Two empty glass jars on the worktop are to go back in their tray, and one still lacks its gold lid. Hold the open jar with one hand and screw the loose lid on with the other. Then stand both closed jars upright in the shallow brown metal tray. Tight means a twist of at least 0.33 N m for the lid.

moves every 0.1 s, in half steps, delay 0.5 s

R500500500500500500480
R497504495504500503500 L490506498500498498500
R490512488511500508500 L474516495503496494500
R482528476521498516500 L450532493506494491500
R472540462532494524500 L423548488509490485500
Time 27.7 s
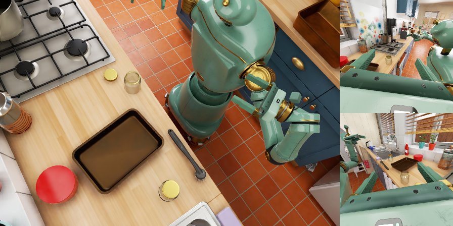C566 R502680441502507400401485497110e529701558 L578664348418507557557518580110e640730311

R467546457538492525500 L403560484511488482500
R465546459538494525500 L395568485511486482500
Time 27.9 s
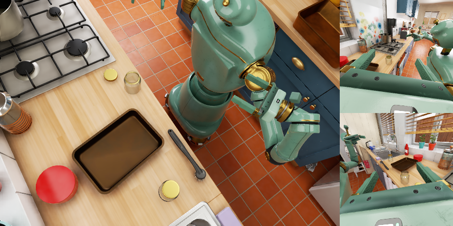C566 R502680441502508400401485497091e529701558 L578664348418507556557518580110e640730311

R464546461536492525500 L396570493509486481500e485498495
R463546459540490526500 L398570504507486483500e473496493
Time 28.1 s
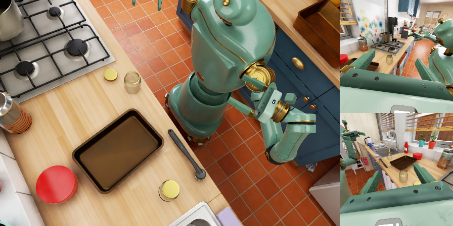C566 R501682439502514401402480496090e527699557 L574666347417509555556516582110e640730311

R456556449549484531500 L399574516505486485500e459500492
R450568440559476535500 L403576529503486486500
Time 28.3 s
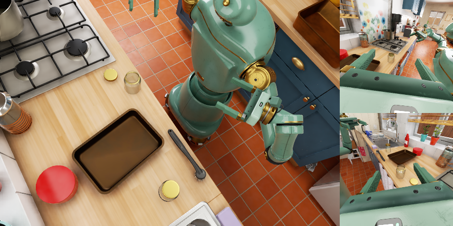C566 R498687435503527404405472489090e519698553 L564672346416512552553509584110e640731311

R448574438565470534500 L409572542500490488500
R448574440567466533500 L415570556498492489500
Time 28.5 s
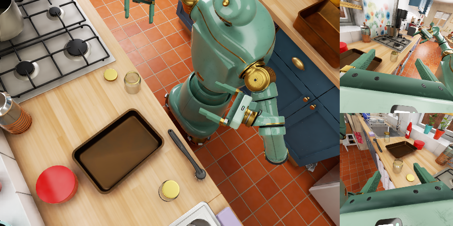C566 R494692430503541409408465482090e507702546 L552680345414516549550502587110e640731311

R446572441566462528500 L420566571495492493500
R445568443565460524500 L426562582492494497500
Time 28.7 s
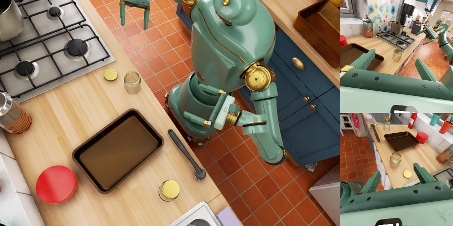C566 R489698426502555416413460471090e495707534 L541688346413521545545496589110e637731310

R450560452560462517500 L437556588492496499500
R457548460551466511500 L447548592492498501500
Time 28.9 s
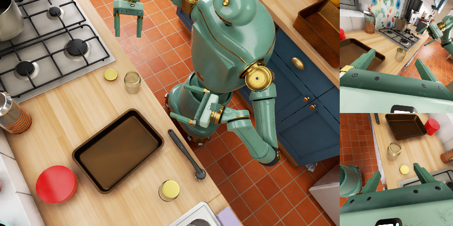C566 R483706419503572431422458453090e485707520 L530696349412525542541493591110e631731310

R467534472539474509500 L457536580492500501500
R477520482525482507500 L472524556494500501500
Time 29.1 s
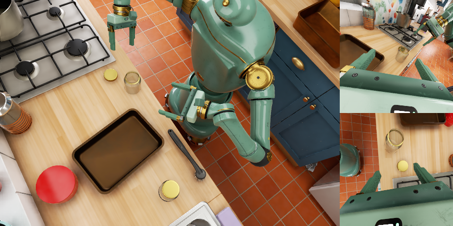C566 R477714412502587451435464433090e479702505 L521704356413529539539493592110e622733309

R487510492513490504500 L486512532
R496502497506496503500 L496504511498500500500
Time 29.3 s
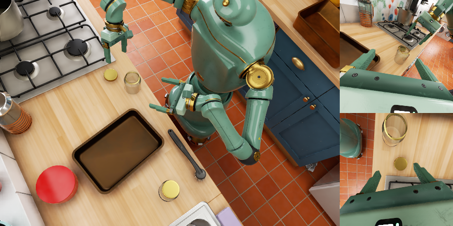C566 R471721406502596473448478417090e477696490 L513711365412531537537495593110e612736311

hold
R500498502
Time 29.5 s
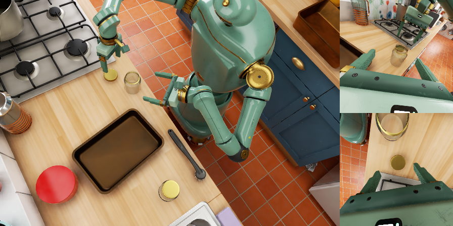C566 R467727401502600491459492409090e478690477 L507716375412532536537498593110e602739315

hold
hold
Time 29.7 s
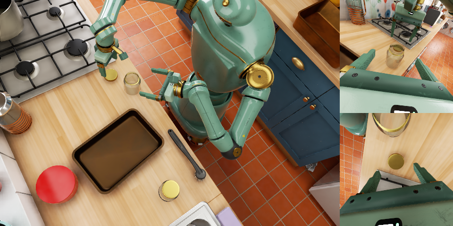C566 R465729400501600499464499407090e479687470 L504718380412532535537500593110e596741317

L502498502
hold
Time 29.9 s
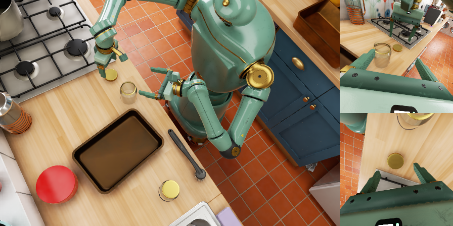C566 R464729399500600500465500406090e480687468 L504719380412533535537500593110e595741318

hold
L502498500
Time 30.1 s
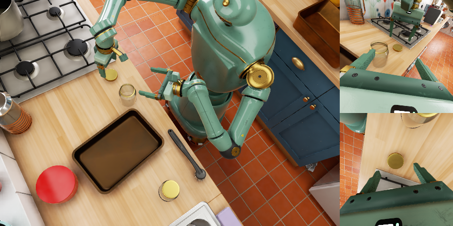C566 R464729400500600500465500406090e480687468 L504719380412533535537500593110e595741318

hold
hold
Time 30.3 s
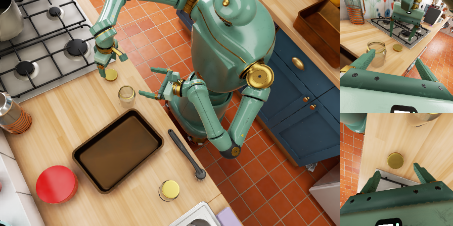C566 R464729400500600500465500406090e480687468 L504719380412533535537500593110e595741318

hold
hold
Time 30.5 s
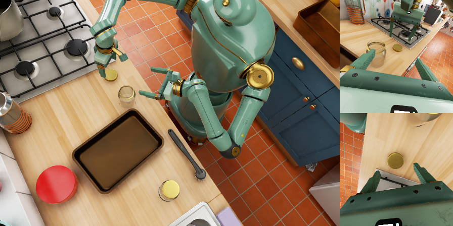C566 R464729400500600500465500406090e480687468 L504718380412533535537500593110e594741318

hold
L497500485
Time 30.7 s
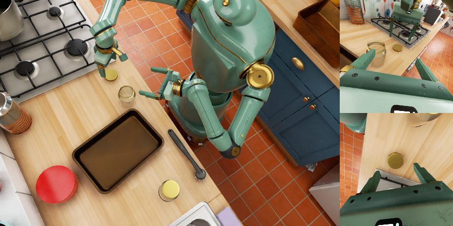C566 R464729400500600500465500406090e480687468 L504718380412533535537500593110e595741318

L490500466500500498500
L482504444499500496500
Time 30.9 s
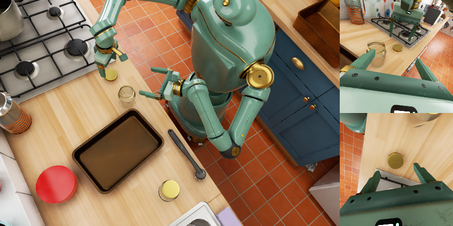C566 R464729400500600500465500406090e480687468 L504718380412533535537500593110e595741318

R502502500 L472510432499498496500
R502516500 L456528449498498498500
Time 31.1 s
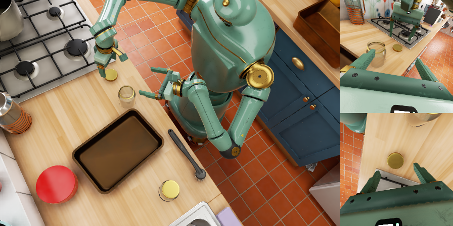C566 R464729400500600500465500406090e480687468 L504718380412533535537500593110e595741318

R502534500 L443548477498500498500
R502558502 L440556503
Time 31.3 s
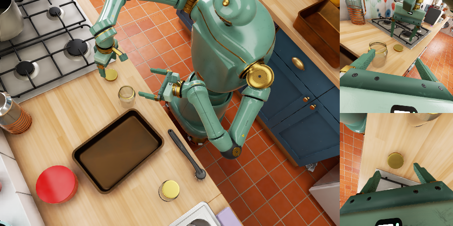C566 R464729400500600500465500406090e480687468 L503719378412533535537500593110e595741318

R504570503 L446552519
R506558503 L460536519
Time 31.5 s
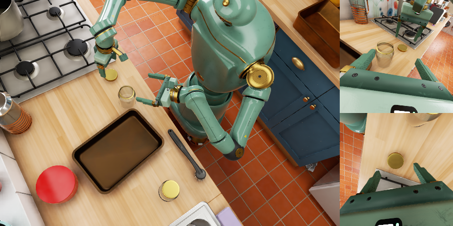C566 R464729400500600500465500406090e480687468 L501719371413535534537500593110e597740316

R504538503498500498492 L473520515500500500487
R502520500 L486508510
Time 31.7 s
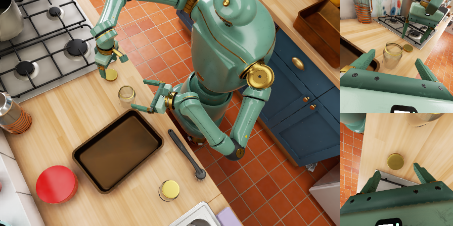C566 R465731400500600500465500406090e480688468 L495723367413536534536500593110e598740316

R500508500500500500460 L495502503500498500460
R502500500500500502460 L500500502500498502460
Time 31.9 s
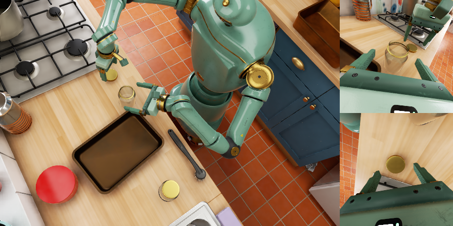C566 R465739400500600500465500406090e479691469 L489729367413536534537500593110e595742319

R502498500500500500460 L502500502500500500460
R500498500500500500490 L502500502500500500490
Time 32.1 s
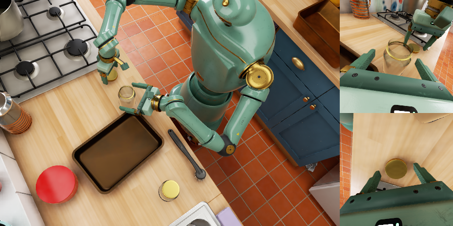C566 R465745400500600500465500406090e478695470 L485733369413536534537500593110e592745322

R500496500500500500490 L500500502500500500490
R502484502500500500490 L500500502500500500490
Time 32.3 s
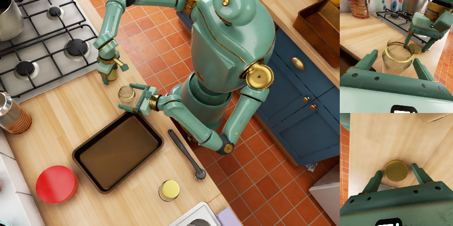C566 R465746400501600500465500406067e478697470 L483733370413536534536500593082e590745323

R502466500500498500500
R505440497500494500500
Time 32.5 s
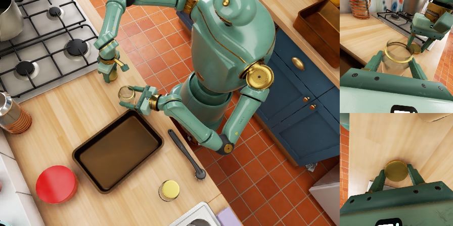C566 R465746400500600500465500406060e478697470 L483733370413536533536500593071e590746323

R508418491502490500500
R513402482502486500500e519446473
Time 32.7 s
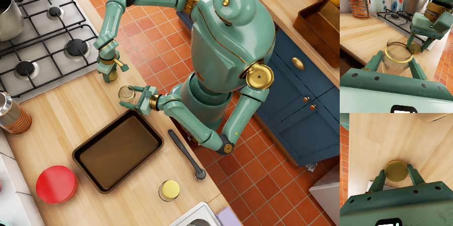C566 R465746400500600500465500406060e478697470 L483733370413536534536500593071e590745323

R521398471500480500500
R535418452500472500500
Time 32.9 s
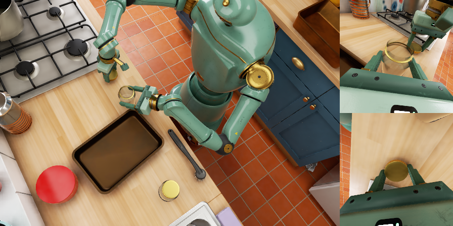C566 R465744400500600500465500406060e478696470 L483733370413536534536500593071e590745323

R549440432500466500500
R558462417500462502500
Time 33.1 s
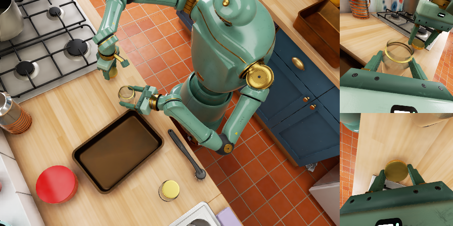C566 R465737399500600500468500405060e478692469 L483733370413536534536500593071e590745323

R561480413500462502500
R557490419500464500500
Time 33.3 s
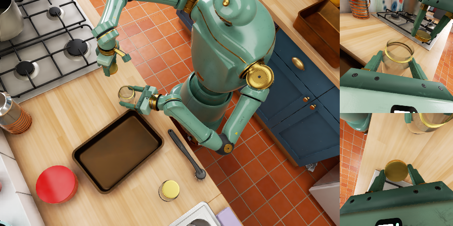C566 R467726397501600500474500403060e480686466 L483733370413536534536500593071e590745323

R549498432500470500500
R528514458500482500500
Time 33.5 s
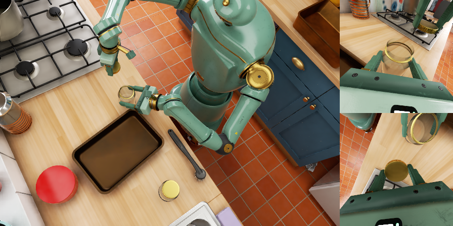C566 R471717391501600500486500401060e484680461 L483733370413536533536500593071e590745323

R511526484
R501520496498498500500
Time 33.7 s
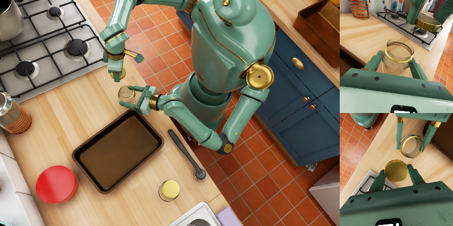C566 R478714381500600500500500400060e489676452 L483733370413536534536500593071e590746323

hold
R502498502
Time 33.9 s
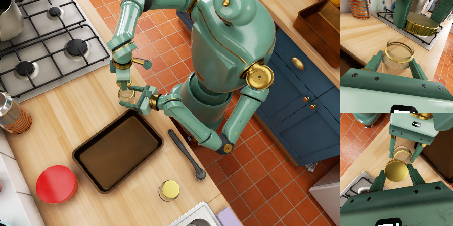C566 R484713372501600501514501401060e495675442 L483733370413536534536500593071e590746323

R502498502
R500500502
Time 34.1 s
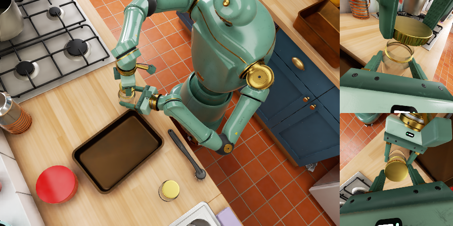C566 R486715369500600501519501402060e499676437 L483733370413536534536500593071e590746323

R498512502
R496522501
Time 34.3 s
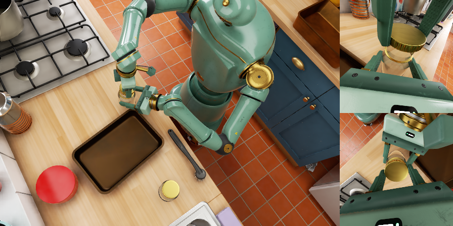C566 R486717368501600500519500402060e498677437 L483733370413536534536500593071e590746323

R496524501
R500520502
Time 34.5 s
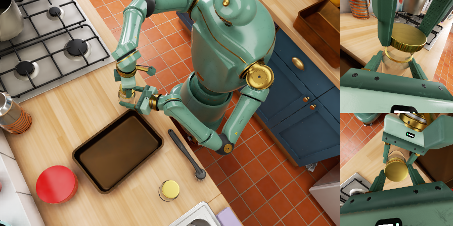C566 R486717369501600500519500402060e498677438 L483733370413536534536500593071e590746323

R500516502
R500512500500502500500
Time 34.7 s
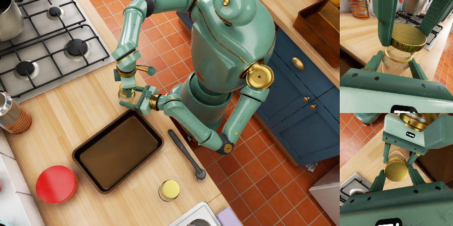C566 R486717369500600500519500402060e498677438 L483733370413536534536500593071e590746323

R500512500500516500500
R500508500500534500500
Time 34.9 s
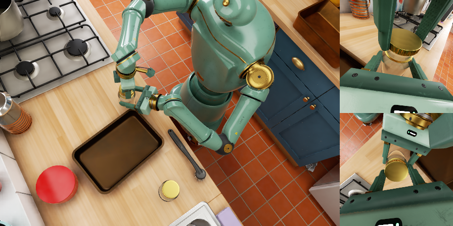C566 R486720369500600500519500402060e497679438 L483733370413536534536500593071e590746323

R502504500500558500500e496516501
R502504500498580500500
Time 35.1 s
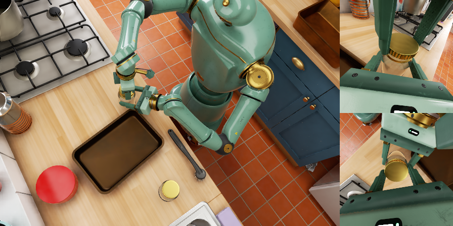C566 R485722369500600500519500402060e496680438 L483733370413536534536500593071e590746323

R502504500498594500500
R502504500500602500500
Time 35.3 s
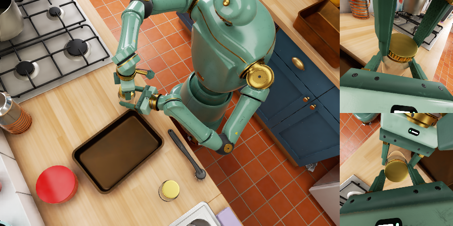C566 R485723369500600500517500401060e496681439 L483733370413536534536500593071e590745323

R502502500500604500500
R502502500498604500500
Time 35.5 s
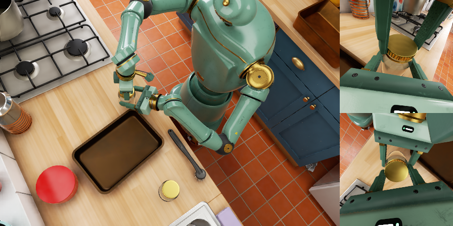C566 R485723369500600500501500400060e495681439 L483733370413536534536500593071e590745323

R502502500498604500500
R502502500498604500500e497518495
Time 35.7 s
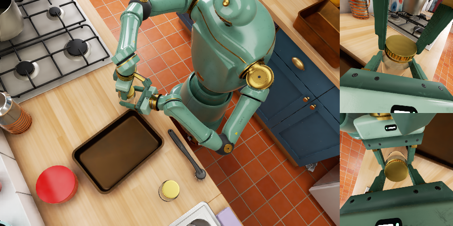C566 R485723369500600499469500405060e494683439 L483733370413536534536500593071e590746323

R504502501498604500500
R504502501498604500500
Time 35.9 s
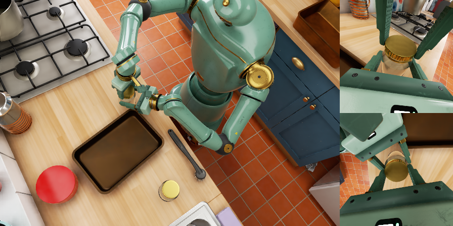C566 R485723369500600500435500424060e494684438 L483733370413536534536500593071e590746323

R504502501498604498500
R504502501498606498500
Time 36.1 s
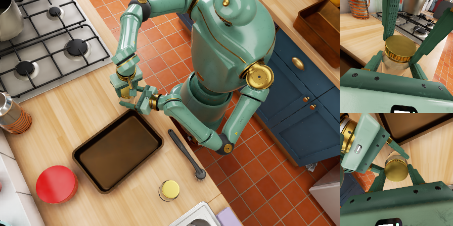C566 R485724369500600499411500455060e494685438 L483733370413536534536500593071e590746323

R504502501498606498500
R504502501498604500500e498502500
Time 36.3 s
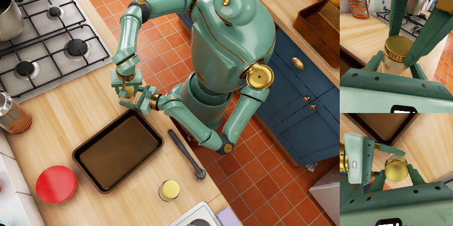C566 R485724369500600500400499493060e494686438 L483733370413536534536500593071e590746323

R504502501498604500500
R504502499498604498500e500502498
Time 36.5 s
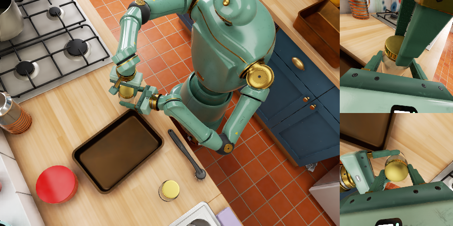C566 R485724369499600500405499531060e494687438 L483733370413535534536501593071e590745323

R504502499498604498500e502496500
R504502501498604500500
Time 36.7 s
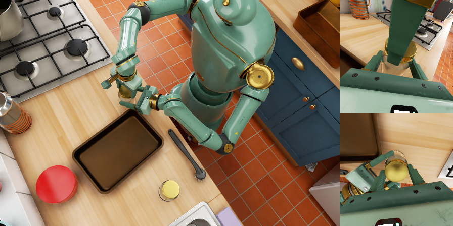C566 R485724369499600500425500566060e494689437 L483733370413536534536500593071e590745323

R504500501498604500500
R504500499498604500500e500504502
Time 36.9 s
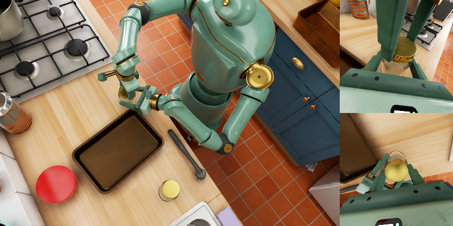C566 R485724369499600500456500590060e494689437 L483733370413536534536501593071e590746323

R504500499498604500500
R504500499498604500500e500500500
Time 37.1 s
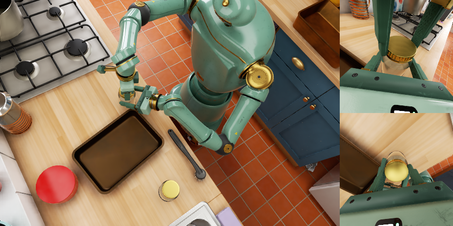C566 R485724369500600500493500600060e494689437 L483733370413536534536500593071e590746323

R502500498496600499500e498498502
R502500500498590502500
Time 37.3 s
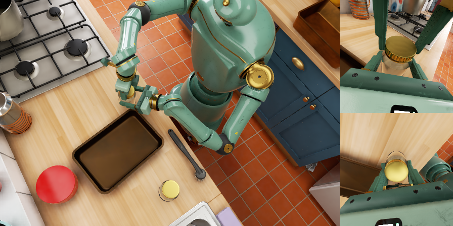C566 R485724369499600501532500595060e494689437 L483733370413535534536501593071e590746323

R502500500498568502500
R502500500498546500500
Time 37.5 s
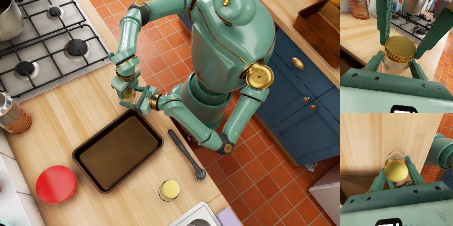C566 R485724369500600501566500575060e494689437 L483733370413535534536500593071e590746323

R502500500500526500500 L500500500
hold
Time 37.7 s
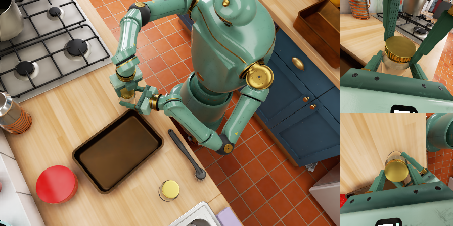C566 R485724369500600501589500545060e494689437 L483733370413535534536500593071e590746323

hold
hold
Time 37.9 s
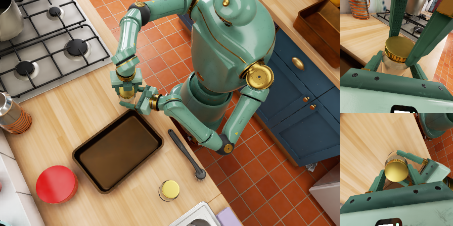C566 R485724369500600501599500515060e494689437 L483733370413535534537500593071e590746323

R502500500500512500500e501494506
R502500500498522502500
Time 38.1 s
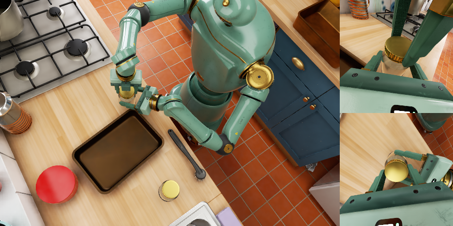C566 R485724369500600500600500502060e494690437 L483733370413536535537500593071e590746323

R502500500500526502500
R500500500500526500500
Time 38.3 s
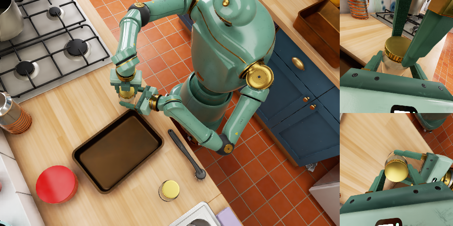C566 R485724369500600501600500501060e494690437 L483733370413535535537500593071e590746323

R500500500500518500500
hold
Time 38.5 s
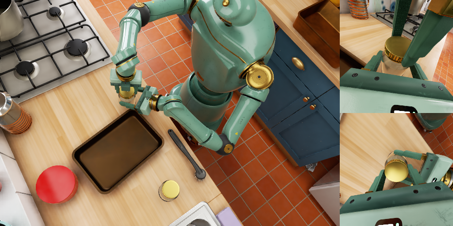C566 R485724369500600501600500500060e494690437 L483733370413535535537500593071e590746323

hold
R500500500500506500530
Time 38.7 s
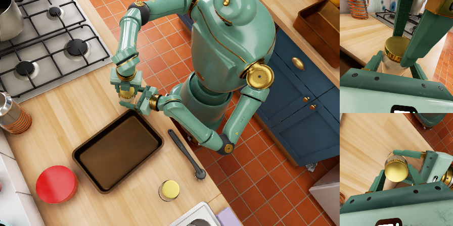C566 R485724369500600500600500492060e494689437 L483733370413535535538501593071e590745323

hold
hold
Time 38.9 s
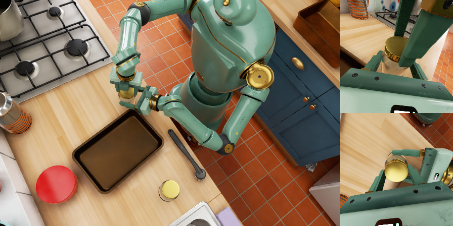C566 R485724369500600500599500485060e494689437 L483733370413536535538500593071e590745323

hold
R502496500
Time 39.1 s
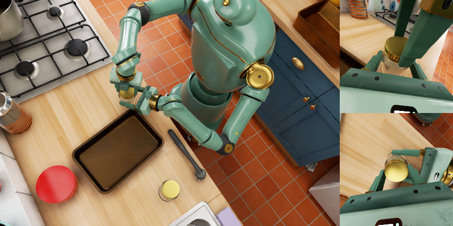C566 R485724369500600500599500485060e494689437 L483733370414536536538500592071e590745323

R502480502
R499460506500498502500 L500496502
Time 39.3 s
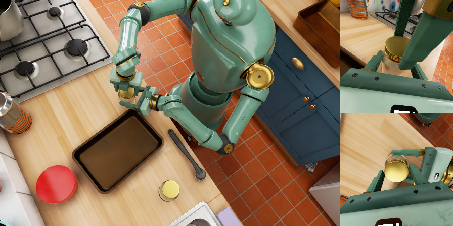C566 R485724369500600500599500484083e494689437 L483733370413536534537500593071e590745323

R493442517495486505500 L500482502
R486432532488470508500 L500458500
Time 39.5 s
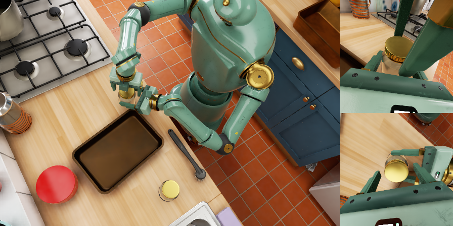C566 R485724369500600500598500483090e494689437 L483733370413536533536500593071e590745323

R481448549485452516500 L499430494
R477472561482438523500 L493416480
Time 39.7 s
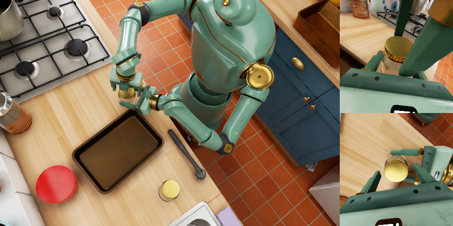C566 R485724369500600500598500482090e494689437 L483733370413536533536500593071e590745323

R474482566481434527500 L479432445500498500500
R474482566484434532500 L469458413
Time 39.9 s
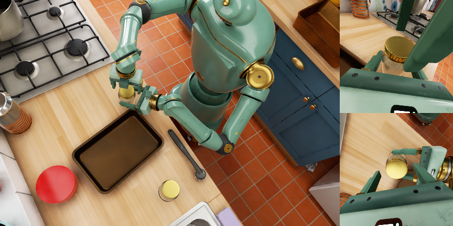C566 R485718370499600500599501484090e495686437 L483733370413536534536500593071e590745323

R474482566487434536500 L463480392500496502500
R474482566489436539500 L460496383
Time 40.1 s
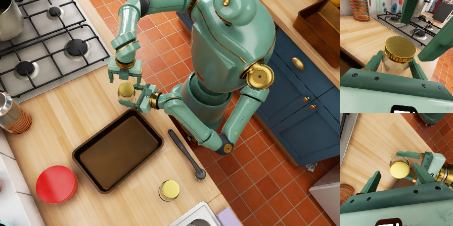C566 R483711374495600494600505498090e492682442 L483728369413536534536500593071e588743322

R476482567493440539500 L460502383500494500500
R478482563495446540500 L459502381500494500500
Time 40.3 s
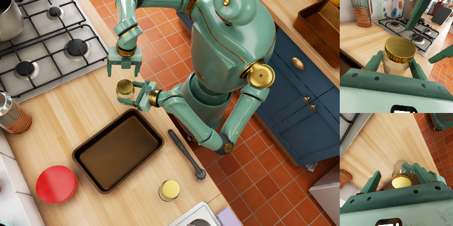C566 R480709381488598484596515522090e486682453 L482718366413536534536500593071e586737321

R484484546496460532500 L460502385500494502500
R488490530498474522500 L462506385
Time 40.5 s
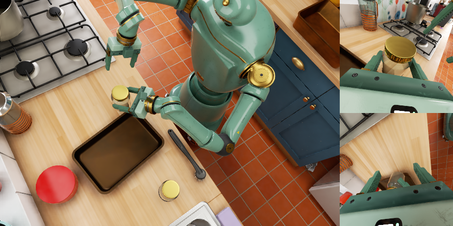C566 R477707388480595474585530544090e482684464 L478715355413536533535500594071e585733319

R495496515500488510500 L466520396500496500500
L471534415498494500500
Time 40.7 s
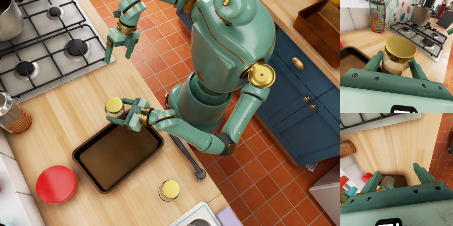C566 R474705396474590464566544561090e479686476 L473716342412536532534500594071e585731318

L482542452498496500500
R502498500500500500500 L495540483
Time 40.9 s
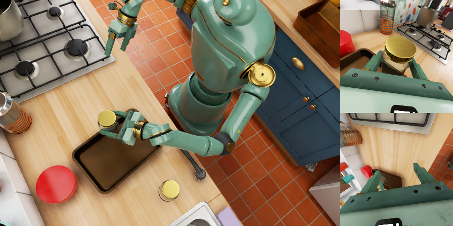C566 R472703402468584457546554571090e478688487 L468716329412536531533500594071e583728318

L500524500
hold
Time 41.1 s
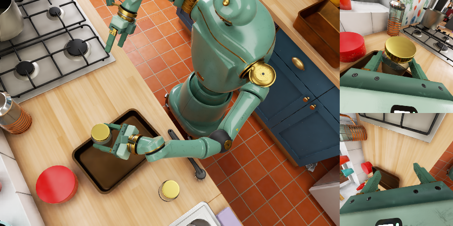C566 R471703405466582454536557574090e478689493 L464717317411535530532500595071e579724320

hold
hold
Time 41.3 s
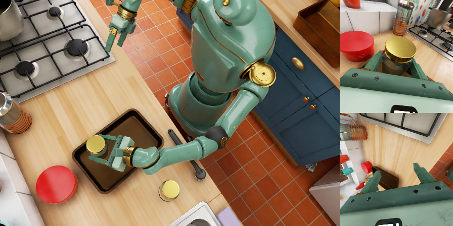C566 R471703405466582454536557574090e478689494 L461721309411536528530500595071e575721322

hold
hold
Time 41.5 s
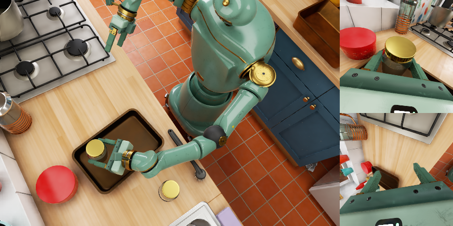C566 R471703405466582454536557574090e478689494 L460725308411536528530500595071e573721323

hold
L502498500
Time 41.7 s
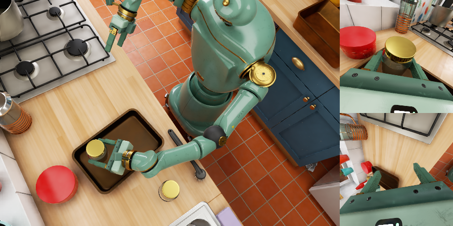C566 R471703405466582454536557574090e478689494 L460725308411536528530500595071e573722323

hold
hold
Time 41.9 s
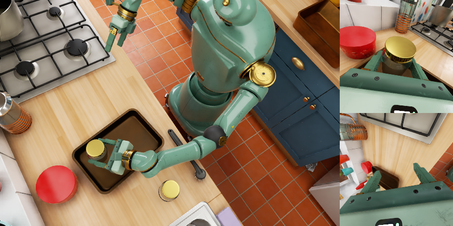C566 R471703405466582454536557574090e478689494 L460726308411536528530500595071e573722323

L504514501
L504530501
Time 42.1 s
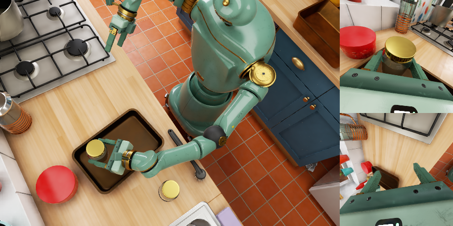C566 R471703405466582454536557574090e478689493 L460726308411536528530500595071e573722323

R502498500 L502532500
L502522502
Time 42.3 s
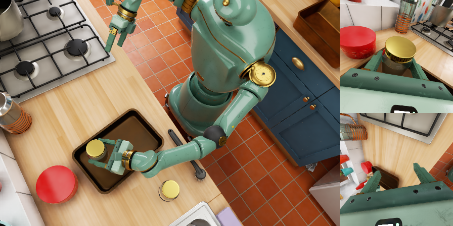C566 R471703405466582454536557574090e478689493 L460726308411536528530500595071e573722323

L502512502
L502506500500500500529
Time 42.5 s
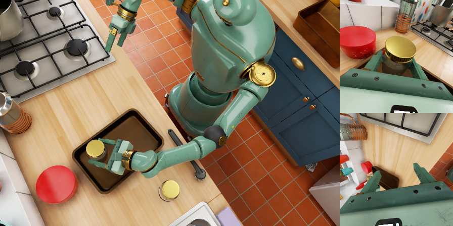C566 R471703405466582454536557574090e478689493 L460726308411536528530500595071e573722323

L502506500
hold
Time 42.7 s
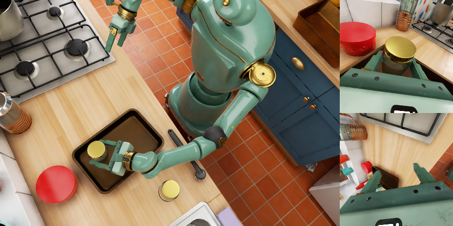C566 R471703405466582454536557574090e478689493 L461730308411536528530500595071e574724323

hold
L502494500
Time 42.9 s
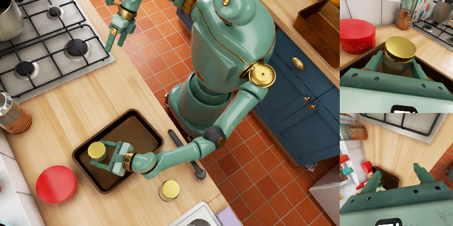C566 R471703405466582454536557574090e478689493 L461732308411536528530500595071e574726324

L506480499
L515460497e510494490
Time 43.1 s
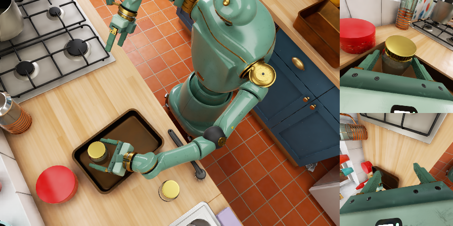C566 R471703405466582454536557574090e478689493 L461733308411536528530500595100e574726324

L528428493
L539408489501498496510
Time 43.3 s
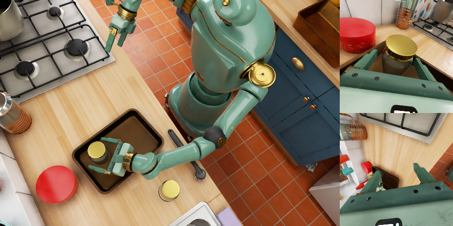C566 R471703405466582454536557574090e478689493 L461733308411536528530500595100e574726324

L564416481505488485500
L592442474509476471500
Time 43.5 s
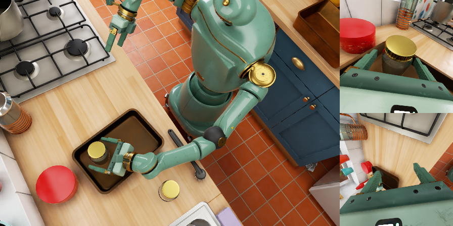C566 R471703405466582454536557574090e478689493 L461732308411536528530500595100e574726324

L614470464511462459500
L625492460513450454500
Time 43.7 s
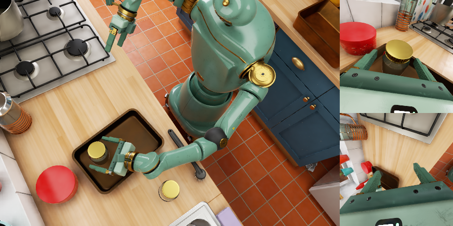C566 R471703405466582454536557574090e478689493 L463727308411536528530500595100e575725322

L629502461510444455500
L635502460508438459500e580462476
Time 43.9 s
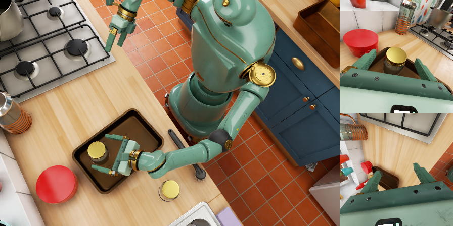C566 R471703405466582454536557574090e478689493 L468717306411538527528499596110e578722319

L636500458505434464500
L632498457499434469500
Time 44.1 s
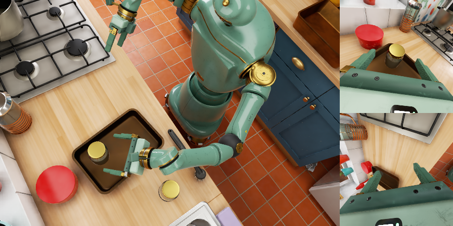C566 R471703405466582454536557574090e478689493 L479712302414548518516492598110e586718314

R502498502 L623496461496438477500
L612496468493444484500
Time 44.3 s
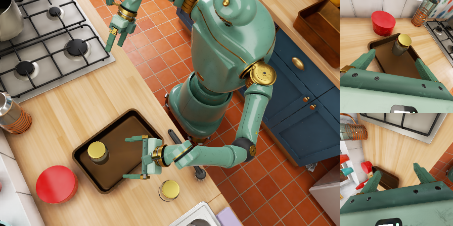C566 R471703405466582454536557574090e478689493 L493712298422562504494487599110e596713309

L584496475494456489500
L552498483495472493500
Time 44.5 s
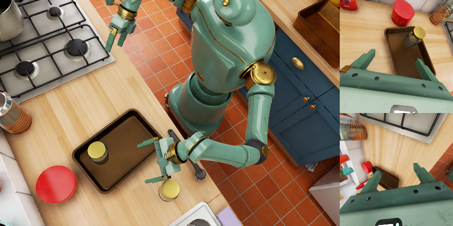C566 R471703405466582454536557574090e478689493 L508712293433573487468487594110e606709306

R500500500 L526500493497486495500
hold
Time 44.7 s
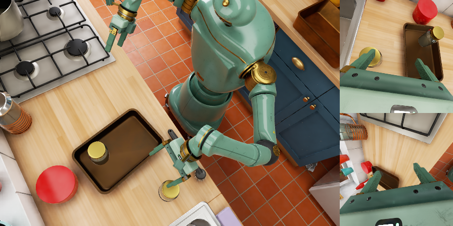C566 R471703405466582454536557574090e478689493 L522712289445578471445492583110e614705305

hold
hold
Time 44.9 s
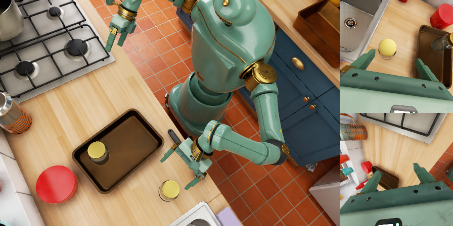C566 R471703405466582454536557574090e478689493 L533711285456580459429497571110e621702305

L495516495
L490534488
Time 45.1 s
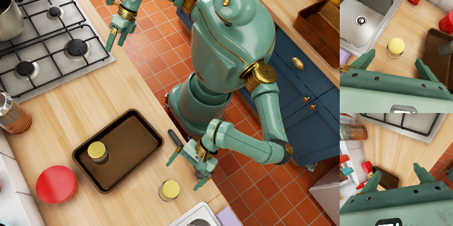C566 R471703405466582454536557574090e478689493 L538711284461580454424500565110e623701305

L483558481
L476574473
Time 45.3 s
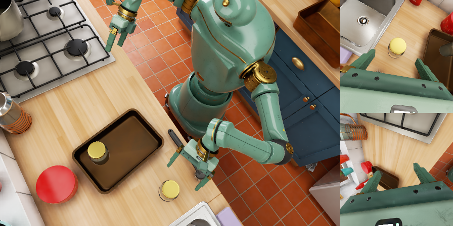C566 R471703405466582454536557574090e478689493 L538711284461580453423500564110e624701305

L473574469
L473564469
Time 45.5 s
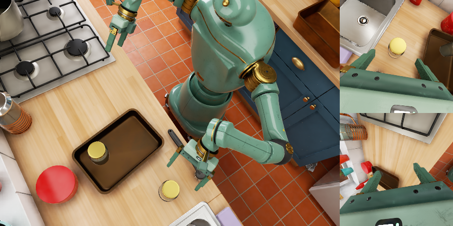C566 R471703405466582454536557574090e478689493 L538711283462580454423500564110e624701305

L478548474
L485530483500502500487
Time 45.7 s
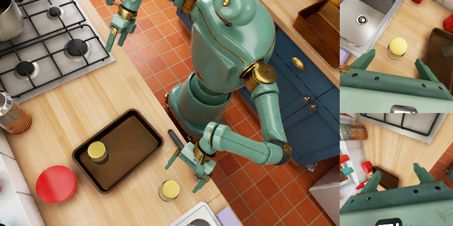C566 R471703405466582454536557574090e478689493 L536716282462580454423500564110e623702305

L494516491
L498504498500500502460
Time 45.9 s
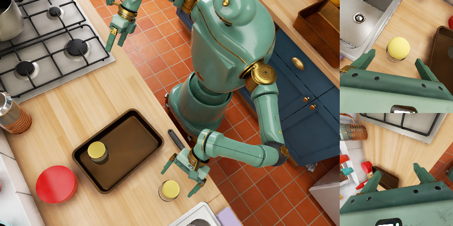C566 R471703405466582454536557574090e478689493 L533725278462580454423500564110e623706305

L500500500498500502460
L502500500498500500460
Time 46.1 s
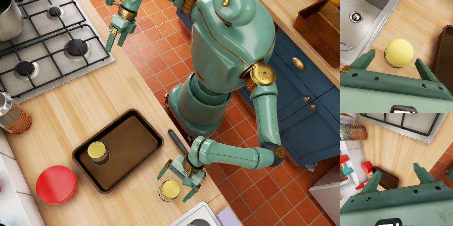C566 R471703405466582454536557574090e478689493 L530732275462580454423500564110e621710305

L500500500500500500490
L500496500500500500490
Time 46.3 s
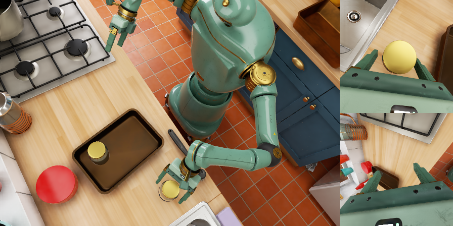C566 R471703405466582454536557574090e478689493 L529735273462580455424500564097e620711305

L500482500500500500490
L500460502
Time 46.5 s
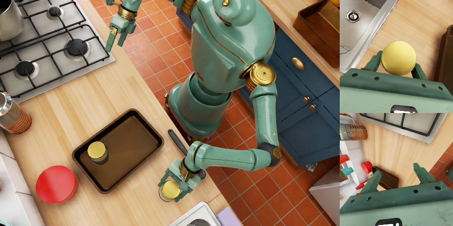C566 R471703405466582454536557574090e478689493 L529735273461580454423500564071e620712305

L499432508
L493416517
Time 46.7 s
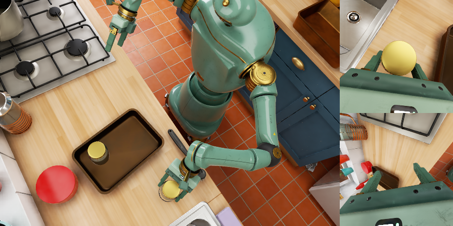C566 R471703405466582454536557574090e478689493 L529735273461580454424500564071e620712305

L472426544500504500500e471454503
L452452573500508500500e456458506
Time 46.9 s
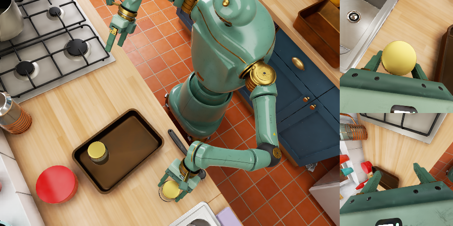C566 R471703405466582454536557574090e478689493 L529735273462580454424500564071e619712305

L440476593500510500500e450466509
L435492602500510500500e449474511
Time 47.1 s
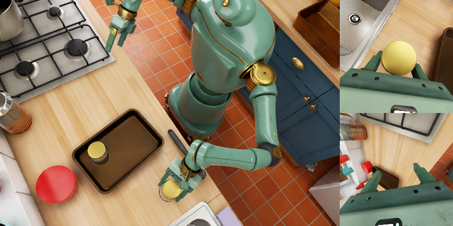C566 R471703405466582454536557574090e478689493 L529730273462580454424500564071e619710305

L435502602500512500500e445476514
L434502604500512500500e438478519
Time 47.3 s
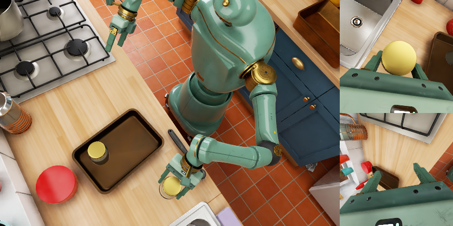C566 R471703405466582454536557574090e478689493 L527720276461580454424500565071e616706305

L434500604500510502500e435474525
L434504604500512502500e434476529
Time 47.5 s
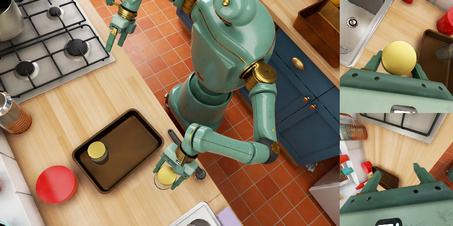C566 R471703405466582454536557574090e478689493 L521717285460580456426500567071e612701305

L443518591502510500500e440490528
L456532571502508500500e455496522
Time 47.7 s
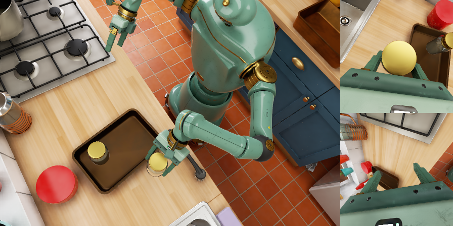C566 R471703405466582454536557574090e478689493 L514717296458580457429501570071e606698307

L476538540e478506510
L493536515
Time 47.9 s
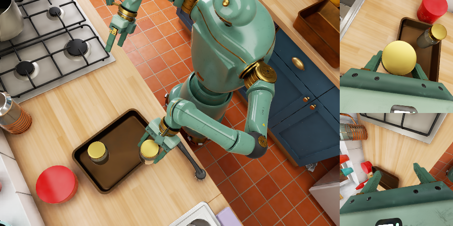C566 R471703405466582454536557574090e478689493 L507717307457580459432501573071e599695309

L500522502
L502506498
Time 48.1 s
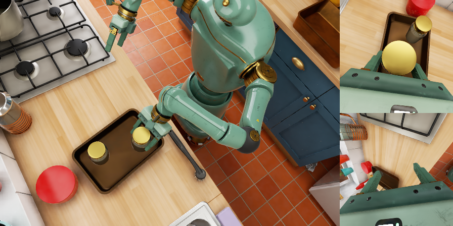C566 R471703405466582454536557574090e478689493 L499718319455580460435501576071e591692312

hold
hold
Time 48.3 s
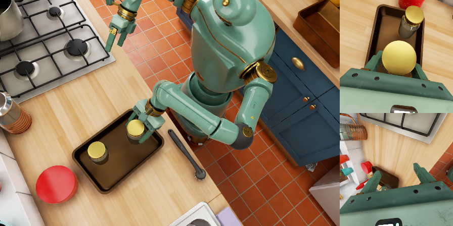C566 R471703405466582454536557574090e478689493 L495722325454580462437501577071e585692315

L502516500
L502532500
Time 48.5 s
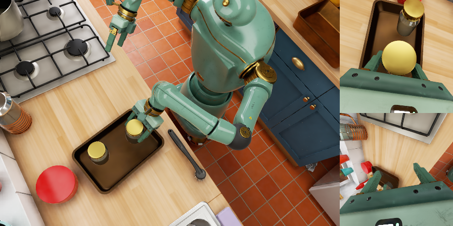C566 R471703405466582454536557574090e478689493 L495727326454580462437500577071e584694315

L502534500
L502526500
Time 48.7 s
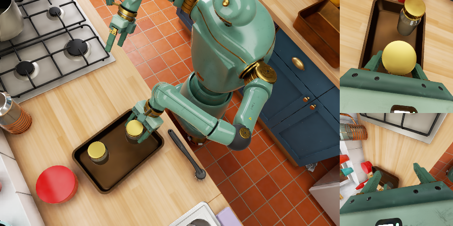C566 R471703405466582454536557574090e478689493 L495727326454580462437500578071e584694315

L502514500
L502504500498502500529
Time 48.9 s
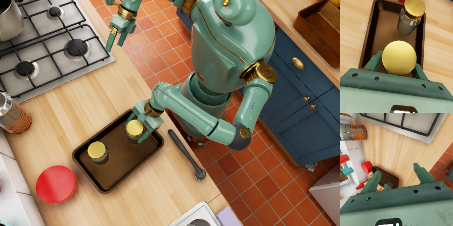C566 R471703405466582454536557574090e478689493 L495727326454580462437500578071e584694315

hold
L502500500500500500500
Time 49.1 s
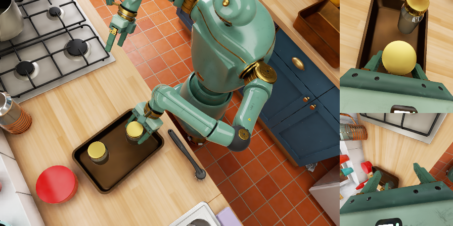C566 R471703405466582454536557574090e478689493 L495731326454580462437500578071e585696314

hold
L502496502
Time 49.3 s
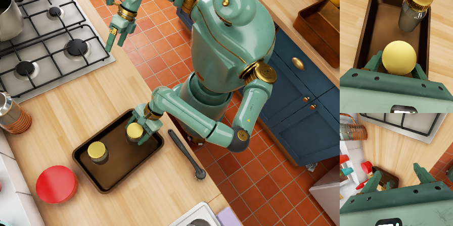C566 R471703405466582454536557574090e478689493 L495734326454580462437500577071e585698314

L505484507
L512468510
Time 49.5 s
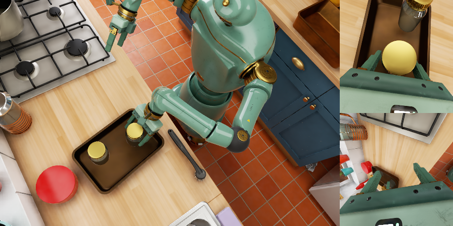C566 R471703405466582454536557574090e478689493 L495734326454580462437501578095e585699314

L521446518
L528426523500502500500
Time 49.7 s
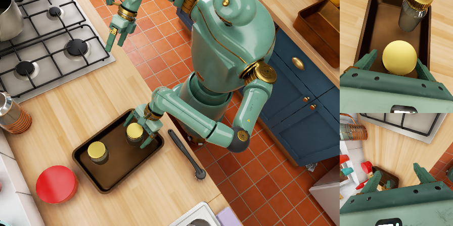C566 R471703405466582454536557574090e478689493 L495734326454580462437501578100e585699314

L538414527502516498500
L542412524503530496500
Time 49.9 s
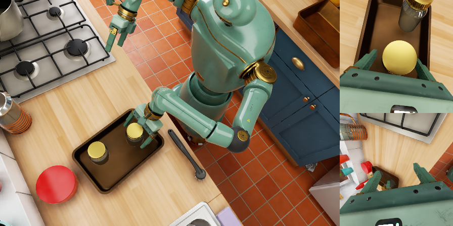C566 R471703405466582454536557574090e478689493 L495734326454580462437500578100e585698314

L541422520503544496500
L538436515503550496500
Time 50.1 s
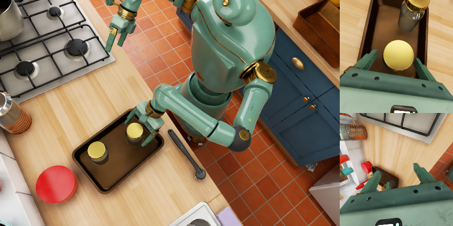C566 R471703405466582454536557574090e478689493 L497730327454580462437501578100e585697314

L528454511500542498500
L519468508500528500500
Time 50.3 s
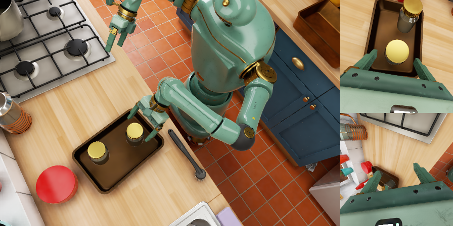C566 R471703405466582454536557574090e478689493 L500721330453580463439501579100e587692314

L509484504500514500500
hold
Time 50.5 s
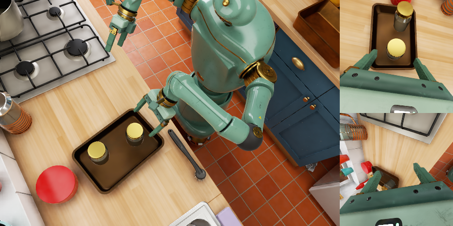C566 R471703405466582454536557574090e478689493 L505712332449581471450500587100e591688313

hold
hold
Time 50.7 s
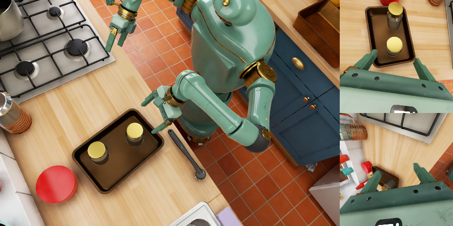C566 R471703405466582454536557574090e478689493 L508705334445582481467500594100e597686311

hold
hold
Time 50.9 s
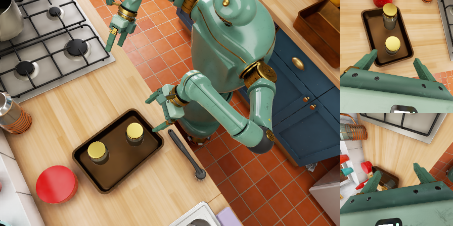C566 R471703405466582454536557574090e478689493 L510703335444581485476501597100e599686310

hold
hold
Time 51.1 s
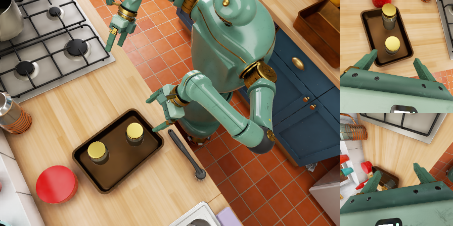C566 R471703405466582454536557574090e478689493 L510703335444582486476501597100e600686310

hold
hold
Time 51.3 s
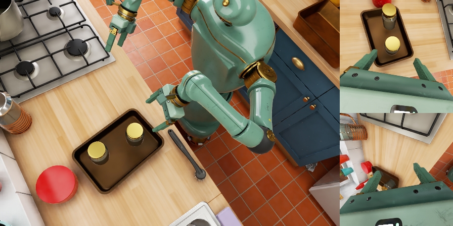C566 R471703405466582454536557574090e478689493 L510703335444582486476501597100e600686310

hold
hold
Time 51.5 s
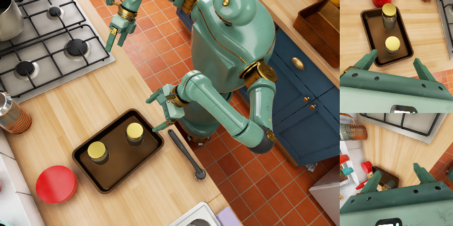C566 R471703405466582454536557574090e478689493 L510703335444582486476501597100e600686310

hold
hold
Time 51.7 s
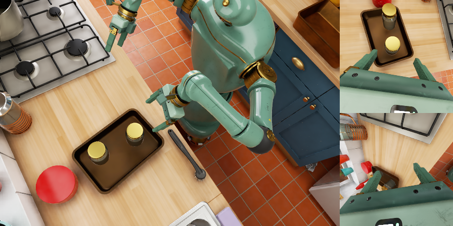C566 R471703405466582454536557574090e478689493 L510703335444582486476501597100e600686310

hold
hold
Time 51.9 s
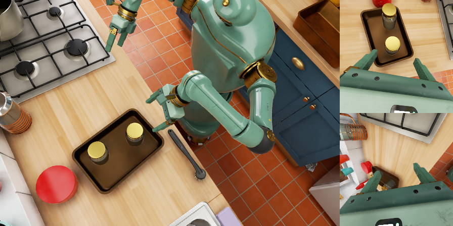C566 R471703405466582454536557574090e478689493 L510703335444582486476501597100e600686310

hold
hold
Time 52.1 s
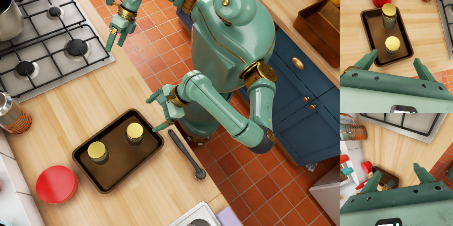C566 R471703405466582454536557574090e478689493 L510703335444582486476501597100e600686310

hold
hold
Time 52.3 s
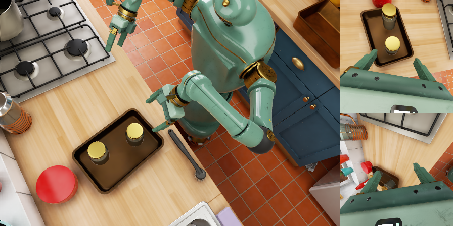C566 R471703405466582454536557574090e478689493 L510703335444582486476501597100e600686310

done
